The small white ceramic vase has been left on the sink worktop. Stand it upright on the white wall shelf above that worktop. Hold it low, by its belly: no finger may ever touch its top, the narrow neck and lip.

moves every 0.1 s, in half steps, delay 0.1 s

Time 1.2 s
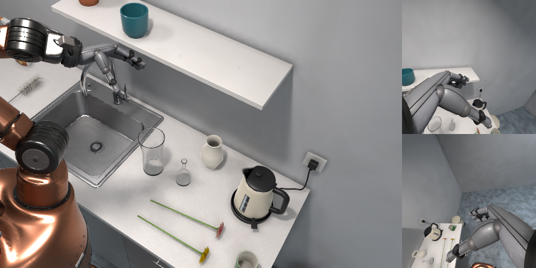C551 R442634291540553575566540436081t513490603i518589604m503590605r489590602e340630299 L469645401572558461452501413080t513510603i518411604m503411605r489410602e351648411

hold
Lt500501500i500498500
Lt500507497i500492496m500495498r500498499
Lt500513493i500486492m500490494r500492496
Lt499517489i500481487m500483488r500488493
Lt500514489i500485490r500483488
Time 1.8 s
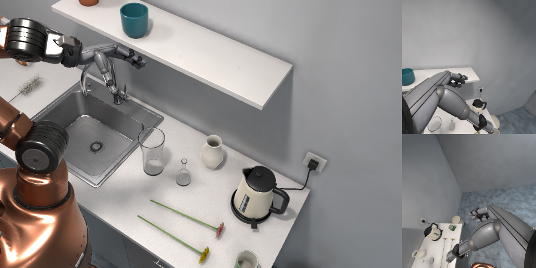C551 R442634291540553575566540436081t513490603i518589604m503590605r489590602e340630299 L469645401572558461452501413080t513519599i518403601m503404601r489405600e351648411

Li500491492m500491493
Li500496495m500494495r500492493
Lt500502498m500496497
hold
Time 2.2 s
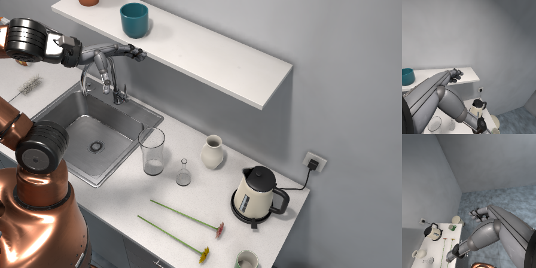C551 R442634291540553575566540436081t513490603i518589604m503590605r489590602e340630299 L469645401572558461452501413080t513530590i518390590m503391591r489390589e351648411

R500502500 L500502500r500499499
R500510500e500510500 L500510500e500510500
R500522500e500524500 L500522500e500522500
R500532500e500534500 L500532500e500534500
R500540500e500540500 L500540500e500540500
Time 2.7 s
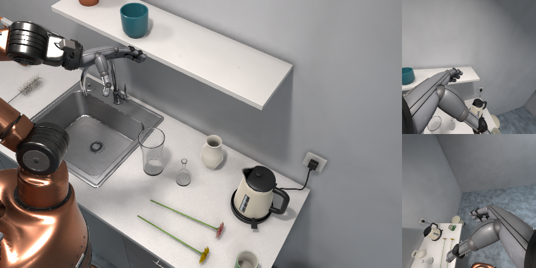C551 R442637291540553575566540436081t513490603i518589604m503590605r489590602e340632299 L469648401572558461452501413080t512531589i518390589m503389590r489389587e351650411

R500548500e497542500 L500548500e498544499
R500550500e497542500 L500550500e497544498
R500544500e497542500 L500544500e498542499
R500540500e500542500 L500540500e500542500
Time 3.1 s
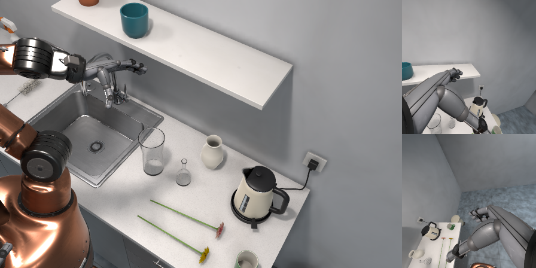C551 R442647291540553575566540436081t513490603i518589604m503590605r489590602e339641299 L469658401572558461452501412080t512531589i518390589m503389590r489389587e351659411

R500540500e500542500 L500540500e502542501
R500540500e500542500 L500542500e500542500
R500542500e500542500 L500542500e500542500
R500542500e499542502 L500542500e500542500
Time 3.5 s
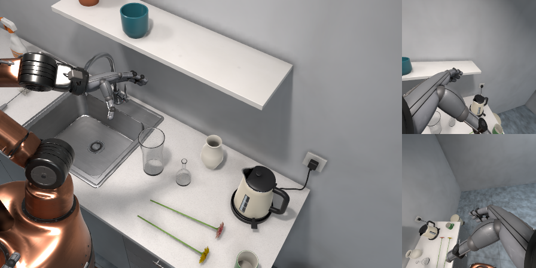C551 R442656291540553575566540436081t513490603i518589604m503590605r489590602e339650299 L469667401572558461452501413080t512531589i518390589m503389590r489389587e351669411

R500540500e500542500 L500540500e500542500
R500540500e500542500 L500540500e500542500
R500542500e500542500 L500542500e500542500
R500542500e500542500 L500542500e500542500
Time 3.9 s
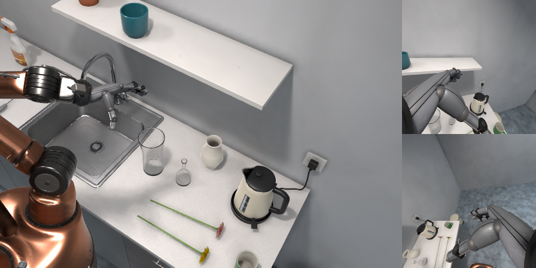C551 R442665291540553575566540436081t513490603i518589604m503590605r489590602e339659299 L468676401572558461452501413080t512531589i518390589m503389590r489389587e351678411

R500540500e500542500 L500540500e500542500
R499540502e500542500 L499540502e500542500
R499542502e500542500 L500542500e500542500
R500542500e500542500 L500542500e500542500
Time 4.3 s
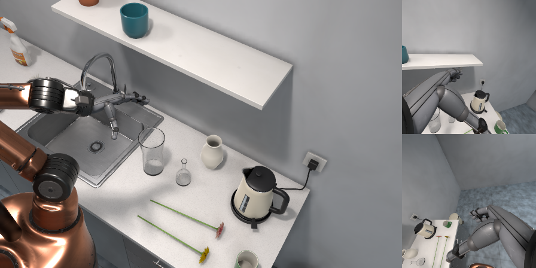C551 R442674291540553575566540436081t513490603i518589604m503590605r489590602e339668299 L468685401572558461452501413080t512531589i518390589m503389590r489389587e351687411

R500538500e500542500 L500540500e502540501
R500538500e501540498 L500538500e502540501
R500534500e503540500 L500532500e502538501
R500524500e506536499 L500524500e504534501
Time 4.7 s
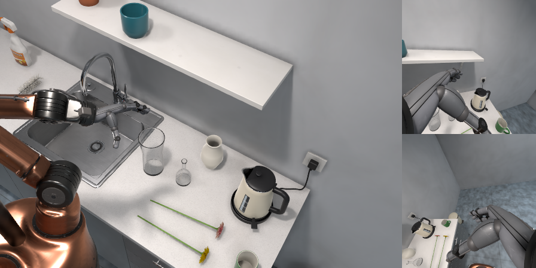C551 R442683291540553575566540436081t513490603i518589604m503590605r489590602e339677299 L468694401572558461452501412080t512531589i518390589m503389590r489389587e351696411

R500514500e503522500 L500514500e503520502
Le502506501
hold
hold
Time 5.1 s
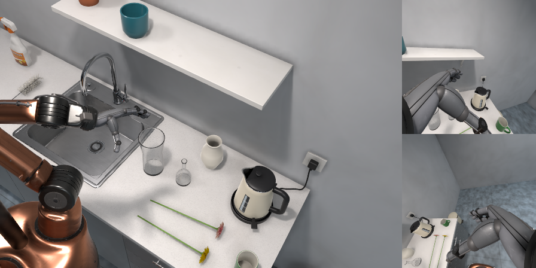C551 R442686291540553575566540436081t513490603i518589604m503590605r489590602e340682299 L469697401572558461452501413080t512531589i518390589m503389590r489389587e351701412

hold
L512512517
L526524532
L538536549498500499500
L547546564
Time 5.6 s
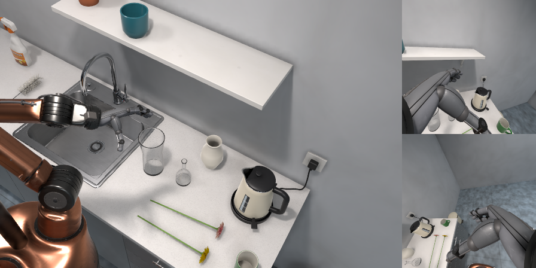C551 R441687291540553575566540436081t513490603i518589604m503590605r489590602e340682299 L471700404571558461452501413080t512531589i518390589m503389590r489389587e352700412

L548554572500498497500
L545560576500496497500
L540562576498494499500
L536564578500494500500
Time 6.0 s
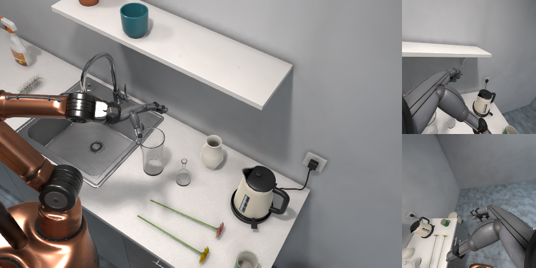C551 R442687291540553575566540436081t513490603i518589604m503590605r489590602e340682299 L481711419573557461452501412080t512531589i518390589m503389590r489389587e358696414

L531566577501492498500
L527566579500490497500
L523566578500488497500
L521566577500486497500
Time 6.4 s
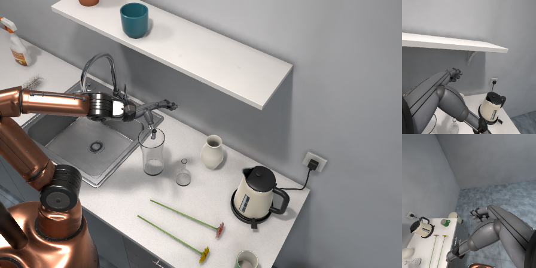C551 R442687291540553575566540436081t513490603i518589604m503590605r489590602e340682299 L488726436575556465457501410080t512531589i518390589m503389590r489389587e368688412

L518566577500482497500
L517566576500478497500
L518566575500474497500
L521562574498470496500
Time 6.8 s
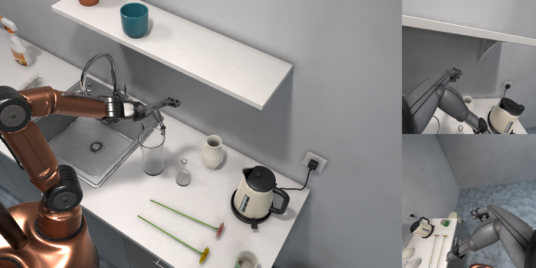C551 R442687291540553575566540436081t513490603i518589604m503590605r489590602e340682299 L493740453580554474469501405080t512531589i518390589m503389590r489389587e392678404

L524554564499466494500
L527548546501464493500
L532544530501464493500
L538540519501464493500
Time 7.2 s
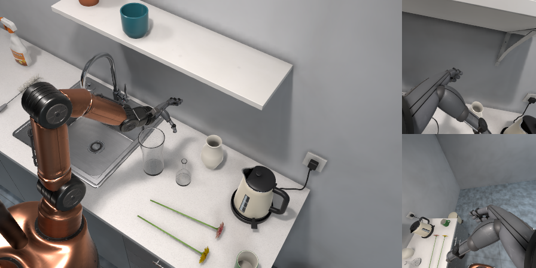C551 R442687291540553575566540436081t513490603i518589604m503590605r489590602e340682299 L498753467586551493492500400080t512531589i518390589m503389590r489389587e415678408

L541540512499464494500
L544544506499462494500
L546550500501462493500
L546552496501464493500
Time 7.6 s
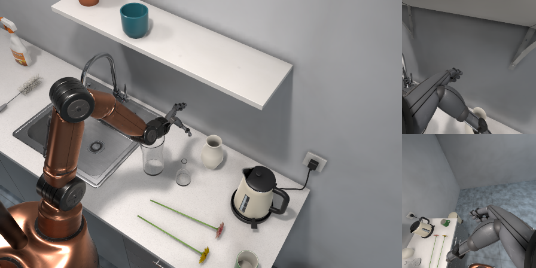C551 R442687291540553575566540436081t513490603i518589604m503590605r489590602e340682299 L507762471587547517519500402080t512531589i518390589m503389590r489389587e427683419

L546556493501464493500
L547562491502464494500
L549568490504464495500
L547570488504464495500
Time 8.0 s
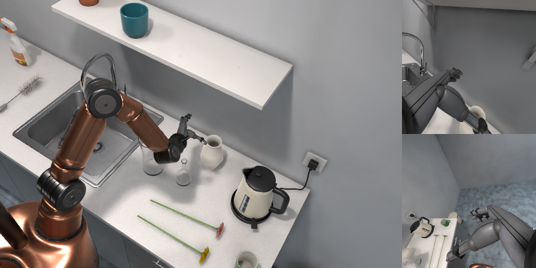C551 R442687291540553575566540436081t513490603i518589604m503590605r489590602e340682299 L517774470581543540545500411080t512531589i518390589m503389590r489389587e444697434

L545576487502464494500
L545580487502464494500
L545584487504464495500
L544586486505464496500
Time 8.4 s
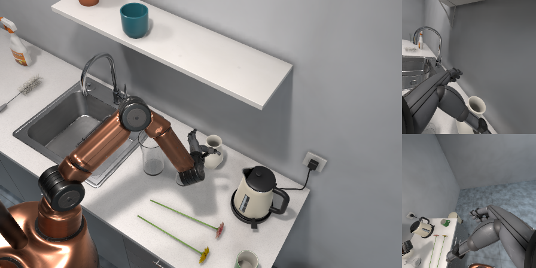C551 R442687291540553575566540436081t513490603i518589604m503590605r489590602e340682299 L526791468568539562567500426080t512531589i518390589m503389590r489389587e464719438

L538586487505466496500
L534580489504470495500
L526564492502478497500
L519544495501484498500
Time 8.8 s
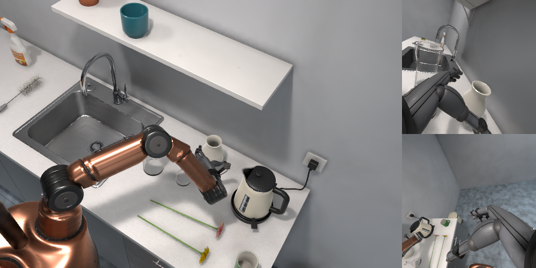C551 R442687291540553575566540436081t513490603i518589604m503590605r489590602e340682299 L534809466551535579584500446080t512531589i518390589m503389590r489389587e478745431

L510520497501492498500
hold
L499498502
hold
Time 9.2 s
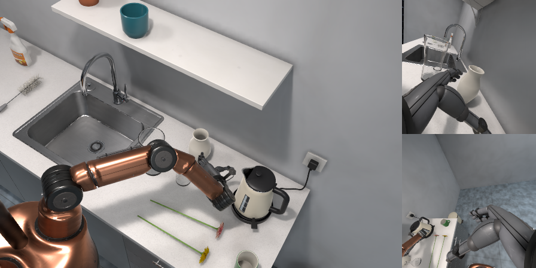C551 R442687291540553575566540436081t513490603i518589604m503590605r489590602e340682299 L536815465545534583588500452080t512531589i518390589m503389590r489389587e481754426

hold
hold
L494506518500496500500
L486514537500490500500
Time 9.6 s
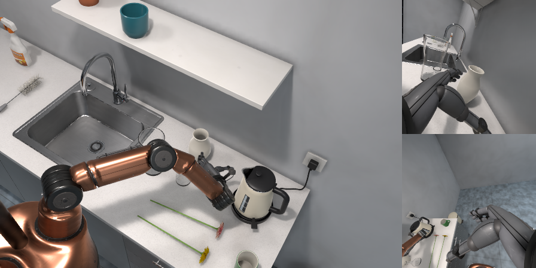C551 R442687291540553575566540436081t513490603i518589604m503590605r489590602e340682299 L536815465545534582588500452080t512531589i518390589m503389590r489389587e481754426

L480518548500484500500
L476518550498482499500
L472516549498480499500
L468514548500478500500
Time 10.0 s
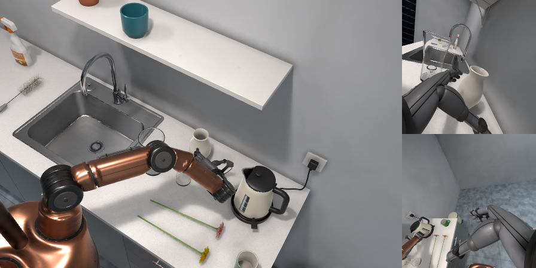C551 R442687291540553575566540436081t513490603i518589604m503590605r489590602e340682299 L532819476535534587593500463080t512531589i518390589m503389590r489389587e480759429

L463516547500478500500
L463520545499482502500
L465524541499486502500
L472528536497490500500
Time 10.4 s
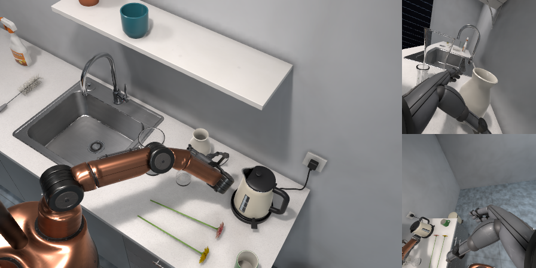C551 R442687291540553575566540436081t513490603i518589604m503590605r489590602e340682299 L523823486521535591597500477080t512531589i518390589m503389590r489389587e479765432

L480532532497494500500
L486532527497498500500
L491532521497500500500
L494530518497502500500
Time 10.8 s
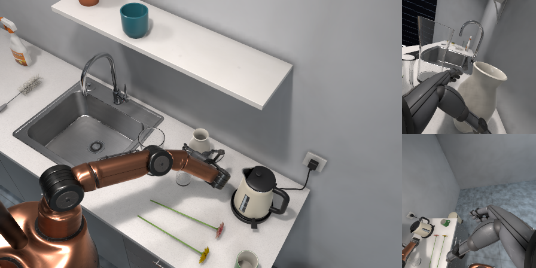C551 R442687291540553575566540436081t513490603i518589604m503590605r489590602e340682299 L519830493518537591598500481080t512531589i518390589m503389590r489389587e477771433

L499530514494502501500
L500528513494502501500
L503526510497504500500
L502522507499504502500
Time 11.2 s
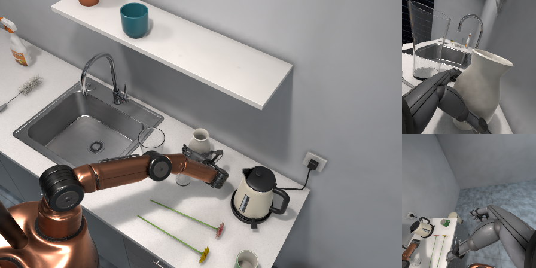C551 R442687291540553575566540436081t513490603i518589604m503590605r489590602e340682299 L519837496519540590598500480080t512531589i518390589m503389590r489389587e476778432

hold
L500502500
L500500500
hold
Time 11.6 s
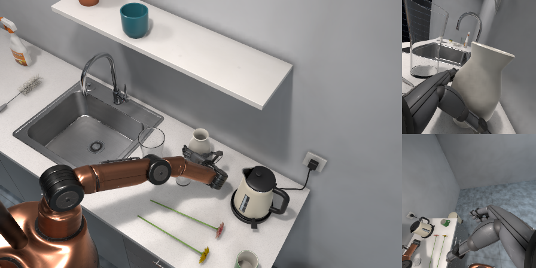C551 R442687291540553575566540436081t513490603i518589604m503590605r489590602e340682299 L519839496520540589598501478080t512531589i518390589m503389590r489389587e475781430

hold
Lt500497503i500505505m500505505r500505504
Lt500495504
Li500505504m500505504r500505504
Lt500497502i500507505m500506504r500504504
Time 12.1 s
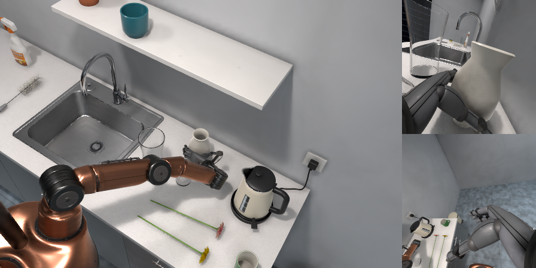C551 R442687291540553575566540436081t513490603i518589604m503590605r489590602e340682299 L519839496520540589598501478080t512528592i518394593m503393595r489393591e475782430

Lt500498502i500507505m500506504r500504504
Li500506504m500505504r500505504
Lt500498502i500501501m500505504r500506504
Lt500497502m500505503r500507504
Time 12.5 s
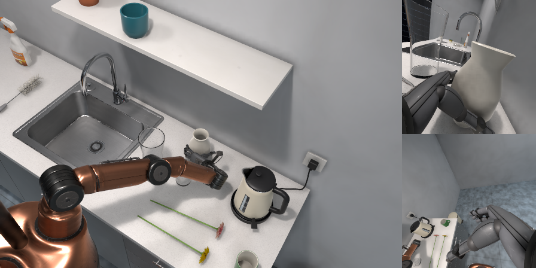C551 R442687291540553575566540436081t513490603i518589604m503590605r489590602e340682299 L519839496520540589598501478080t513525594i518400598m503399599r489397595e475782430

Lt500496502m500506503r500506504
Lt500496503m500501500r500506503
Lt500495503r500506503
Lr500506502
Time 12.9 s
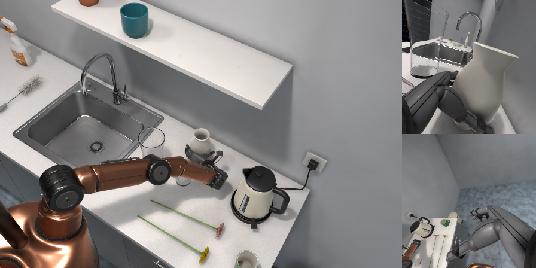C551 R442687291540553575566540436081t513490603i518589604m503590605r489590602e340682299 L519839496520540589598501478080t513521597i518400598m503403602r489405600e475782430

Lt500496502
Lt500497502r500500501
Lt500497502r500499500
Lt500497502
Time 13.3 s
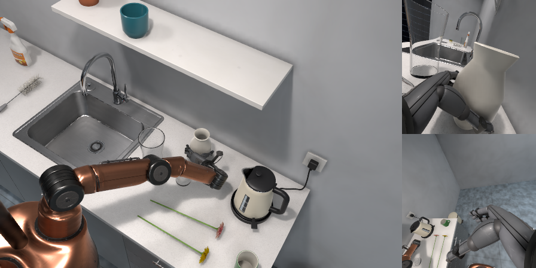C551 R442687291540553575566540436081t513490603i518589604m503590605r489590602e340682299 L519839496520540589598501478080t512517600i518400598m503402601r489409602e475782430

Lt500495501i500507503m500503501
Lt501481504i500514505m500507502r500501500
Lt501469504i500519506m500511502r500503501
Lt501467503i499518505m500512502r500504501
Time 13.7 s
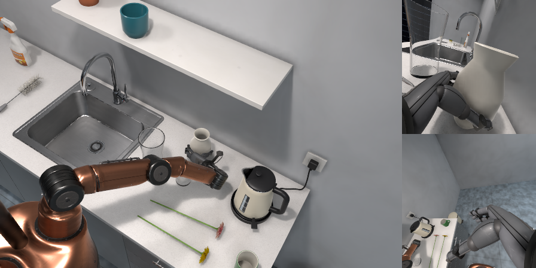C551 R442687291540553575566540436081t513490603i518589604m503590605r489590602e340682299 L519839496520540589598501478080t513512602i518405600m503404601r489409601e475782430

Lr500505501
Lt501467503i499518505r501505501
Lm500512502r501499500
hold
L500498500t500467502r500505501
L500488500498500499500r500507502
L500478500
L499468502
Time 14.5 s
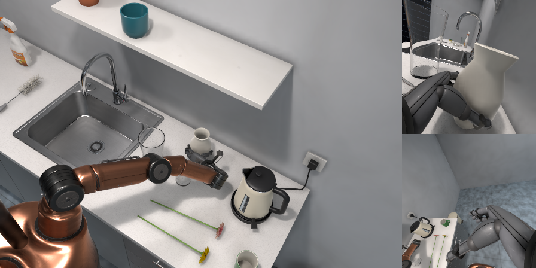C551 R442687291540553575566540436081t513490603i518589604m503590605r489590602e340682299 L520838496520541589598500478080t512511602i517405601m503404601r489409602e476780431

L497466500
L498474499
hold
hold
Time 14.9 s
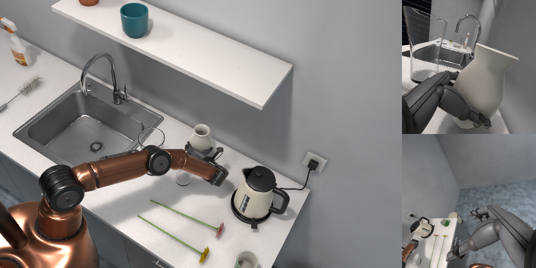C551 R442687291540553575566540436081t513490603i518589604m503590605r489590602e340682299 L519833496520541589598500478080t512510603i517404600m503403601r489409602e476773434

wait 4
L500496500
hold
L498496499
hold
L498492499t502470502m501514503r502506502
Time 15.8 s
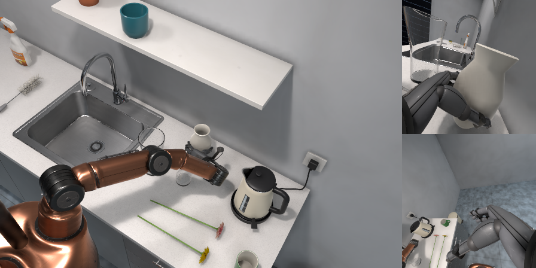C551 R442687291540553575566540436081t513490603i518589604m503590605r489590602e340682299 L520833496520541589598500478080t512510603i517404600m503403601r488409602e476773434

L504476495502504501500
L509452492503506500500e495454519
L513426487503510500500m501514502r501505501
L515408481501512498500
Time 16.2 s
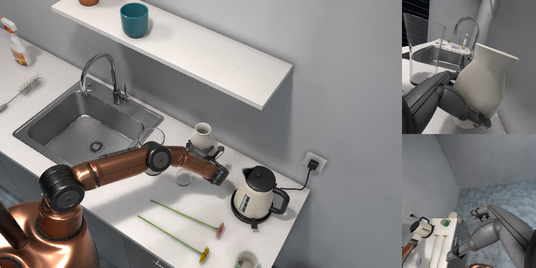C551 R442687291540553575566540436081t513490603i518589604m503590605r489590602e340682299 L521828495522540589597500476080t512510603i517404600m503403602r489409602e475768436

L514398475503514500500
L512394471503514500500i499519505r502507502
L507392468503514500500
L503394464504514498500
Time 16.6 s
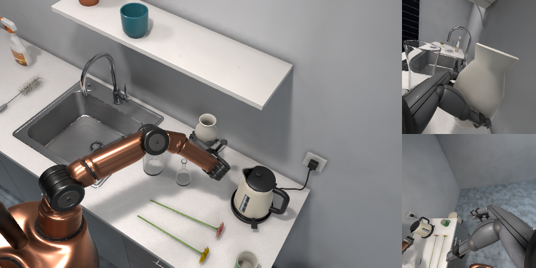C551 R442687291540553575566540436081t513490603i518589604m503590605r489590602e340682299 L524807491531539587594500466080t512510603i517404600m503403602r489409602e473747440

L497396458504516498500
L493398454504516498500t501470502r501506501
L484400449504516498500e463414489
L477406444504514498500
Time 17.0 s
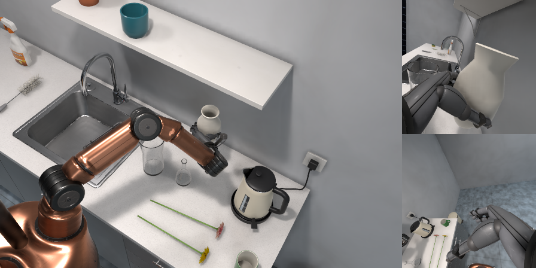C551 R442687291540553575566540436081t513490603i518589604m503590605r489590602e340682299 L525785482542536583589500455080t512510603i517404600m503404602r489409602e468726438

L468410443504514498500r502507502
L465412440504514498500
L458414440504514498500
L455416440504512498500
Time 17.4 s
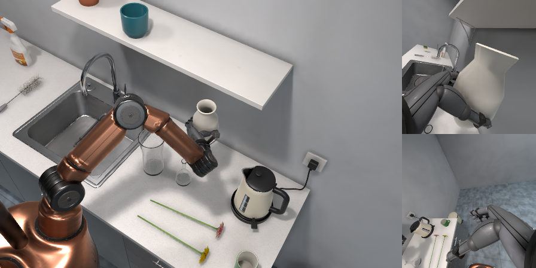C551 R442687291540553575566540436081t513490603i518589604m503590605r489590602e340682299 L519765469552533579583500445080t512510603i517404600m503404602r489409602e458708434

L453414443504512498500
L453412446502512497500
L454410452502510497500
L456406459501508498500
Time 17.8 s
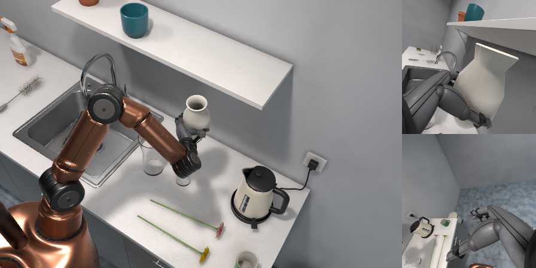C551 R442687291540553575566540436081t513490603i518589604m503590605r489590602e340682299 L510747457560530574578500437080t512510603i517404600m503404602r489409602e443692425

L461400465501508498500
L465396473503508500500
L471392482503508500500e415466439
L477390490501508498500e423476443
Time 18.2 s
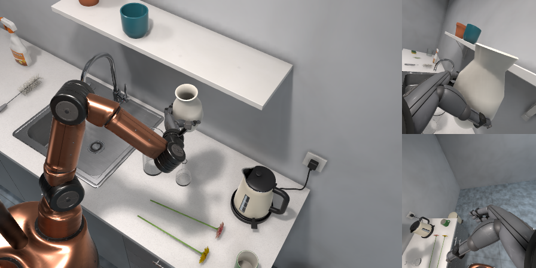C551 R442687291540553575566540436081t513490603i518589604m503590605r489590602e340682299 L501726449565528570573500432080t512510603i517404600m503404602r489409602e424680413

L484388501501506498500t500471502r501508502e436486455
L490388510501504498500e450494469
L498388522501504498500
L506392532501504498500
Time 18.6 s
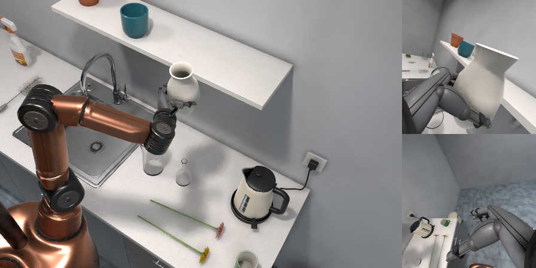C551 R442687291540553575566540436081t513490603i518589604m503590605r489590602e340682299 L498702449569528567570500429080t512510603i517404600m503404602r489409602e410677404

L513402548500504500500
L521412562
L531432577500502503500
L538450588499502504500
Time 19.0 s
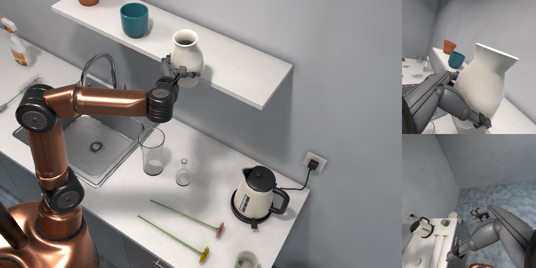C551 R442687291540553575566540436081t513490603i518589604m503590605r489590602e340682299 L501681459570528565568500427080t512510603i517404600m503404602r489409602e410677405

L542476596498502503500
L544496597498500503500
L540510589498500503500
L536518578498502503500
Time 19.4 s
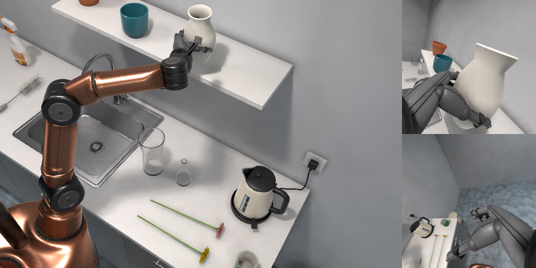C551 R442687291540553575566540436081t513490603i518589604m503590605r489590602e340682299 L511676479570532564568500426080t512510603i517404600m503404602r489409602e423680414

L525518560498502503500
L515512539498500503500
L507504518
hold
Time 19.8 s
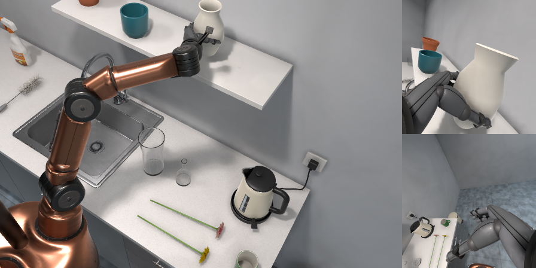C551 R442687291540553575566540436081t513490603i518589604m503590605r489590602e340682299 L517681493569536563567501426080t512510603i517404600m503404602r489409602e431685421

hold
hold
Lt500471502r502509502
hold
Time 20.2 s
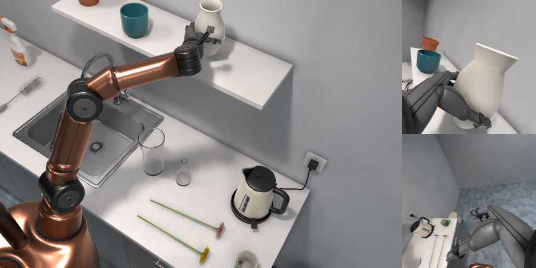C551 R442687291540553575566540436081t513490603i518589604m503590605r489590602e340682299 L517681494569536563567501426080t512510603i517404600m503404602r489409602e432685421

L498504499
L497516500
L496522502502500501500
L496522502
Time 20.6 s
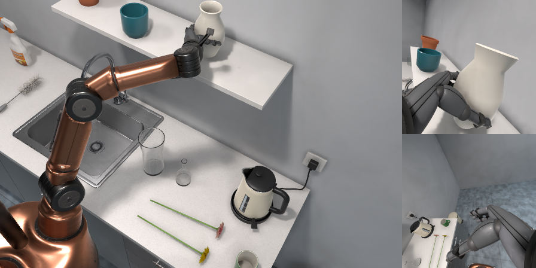C551 R442687291540553575566540436081t513490603i518589604m503590605r489590602e340682299 L517683494569536563567501426080t512510603i517404600m503404602r489409602e432685421

L497518500
L498514499
L498510499
L498508499
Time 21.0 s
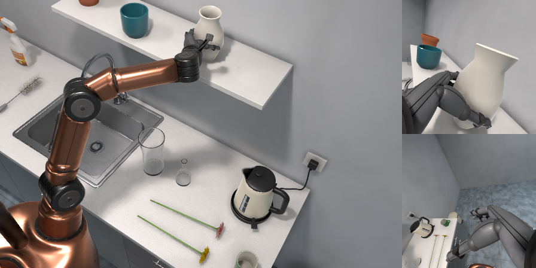C551 R442687291540553575566540436081t513490603i518589604m503590605r489590602e340682299 L517688494569536563567501426080t512510603i517404600m503404602r489409602e431684420

L498506499
hold
hold
L498500499
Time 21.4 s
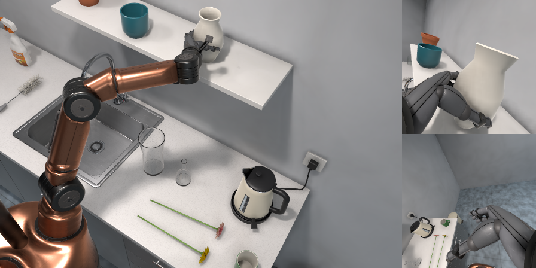C551 R442687291540553575566540436081t513490603i518589604m503590605r489590602e340682299 L517689494569536563567501426080t513511603i517404600m503404602r489409602e430684420

hold
L500502500t499486502i500509503m500507501r501505501
Lt499500500i499500500m499500500r499500500
Lt499502500i500498499m500498499r500498499
Lt499504499i500496497m500496497r500496498
Lt499508497i500490493m500491493r501491494
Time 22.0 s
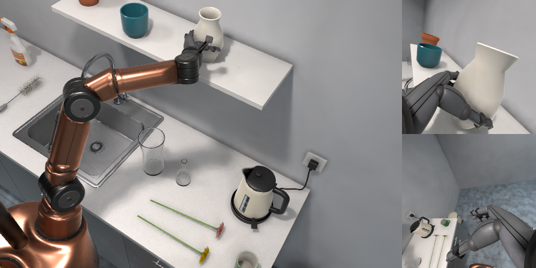C551 R442687291540553575566540436081t513490603i518589604m503590605r489590602e340682299 L517689494569536563567501426080t514513602i517403600m503402601r488408601e430684420

Lt501518487i500487489m500488490r501484489
Lt499518486i500491493
Lt499513489r500492494
Lt499506494r500496496
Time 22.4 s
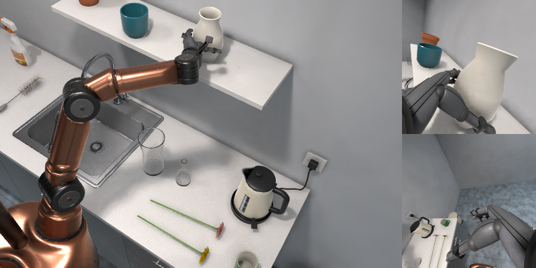C551 R442687291540553575566540436081t513490603i518589604m503590605r489590602e340682299 L517689494569536563567501426080t514526595i517391590m503391592r490393592e430684420

Lt500502497
L492496494
L479490481
L464480467
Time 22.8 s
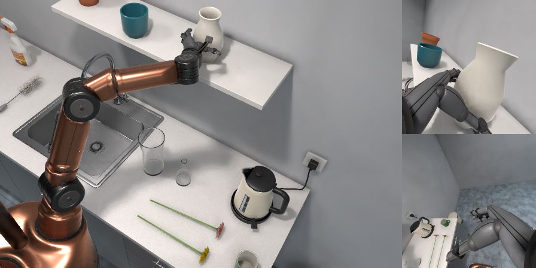C551 R442687291540553575566540436081t513490603i518589604m503590605r489590602e340682299 L517689494569536563567501426080t513531589i518390590m503389590r489390588e430684420

L453474456498500503500
L444470449494500505500e449476455
L436466443491500508500e445478450
L435464440490500510500
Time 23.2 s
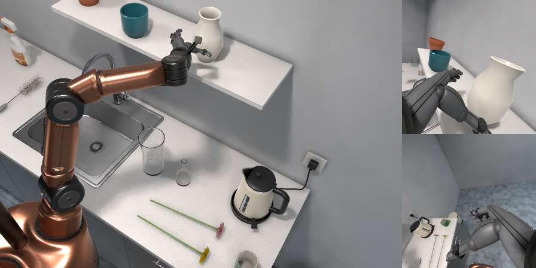C551 R442687291540553575566540436081t513490603i518589604m503590605r489590602e340682299 L507684485568538562567501426080t513531589i518390590m503389590r489389588e420679413

L438466442486500512500
L448472452486498512500
L464480467489498511500
L481488482494500508500
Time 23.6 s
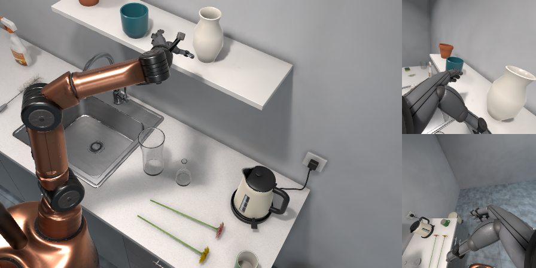C551 R441687291540553575566540436081t513490603i518589604m503590605r489590602e340682299 L494677473564549559567500426080t513531589i518390590m503389590r489389588e410677405

L492494494
hold
L500500500
hold
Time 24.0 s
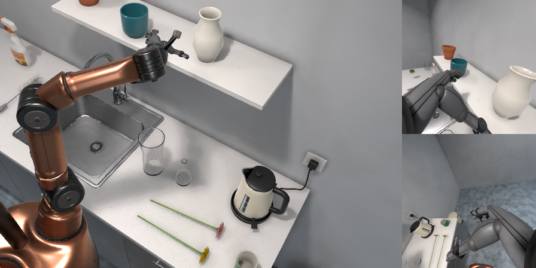C551 R442687291540553575566540436081t513490603i518589604m503590605r489590602e340682299 L491676471563553557567501426080t513531589i518390590m503389590r489389588e408677404

hold
hold
hold
hold
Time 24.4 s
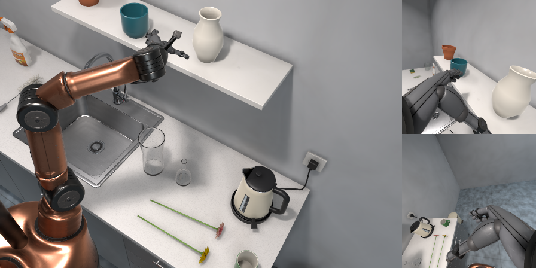C551 R442687291540553575566540436081t513490603i518589604m503590605r489590602e340682299 L491676470563553557567501426080t513531589i518390590m503389590r489389588e409677404

hold
hold
hold
hold
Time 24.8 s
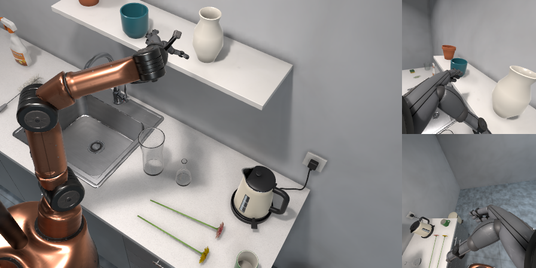C551 R442687291540553575566540436081t513490603i518589604m503590605r489590602e340682299 L491676471563553557567501426080t513531589i518390590m503389590r489389588e409677404

done
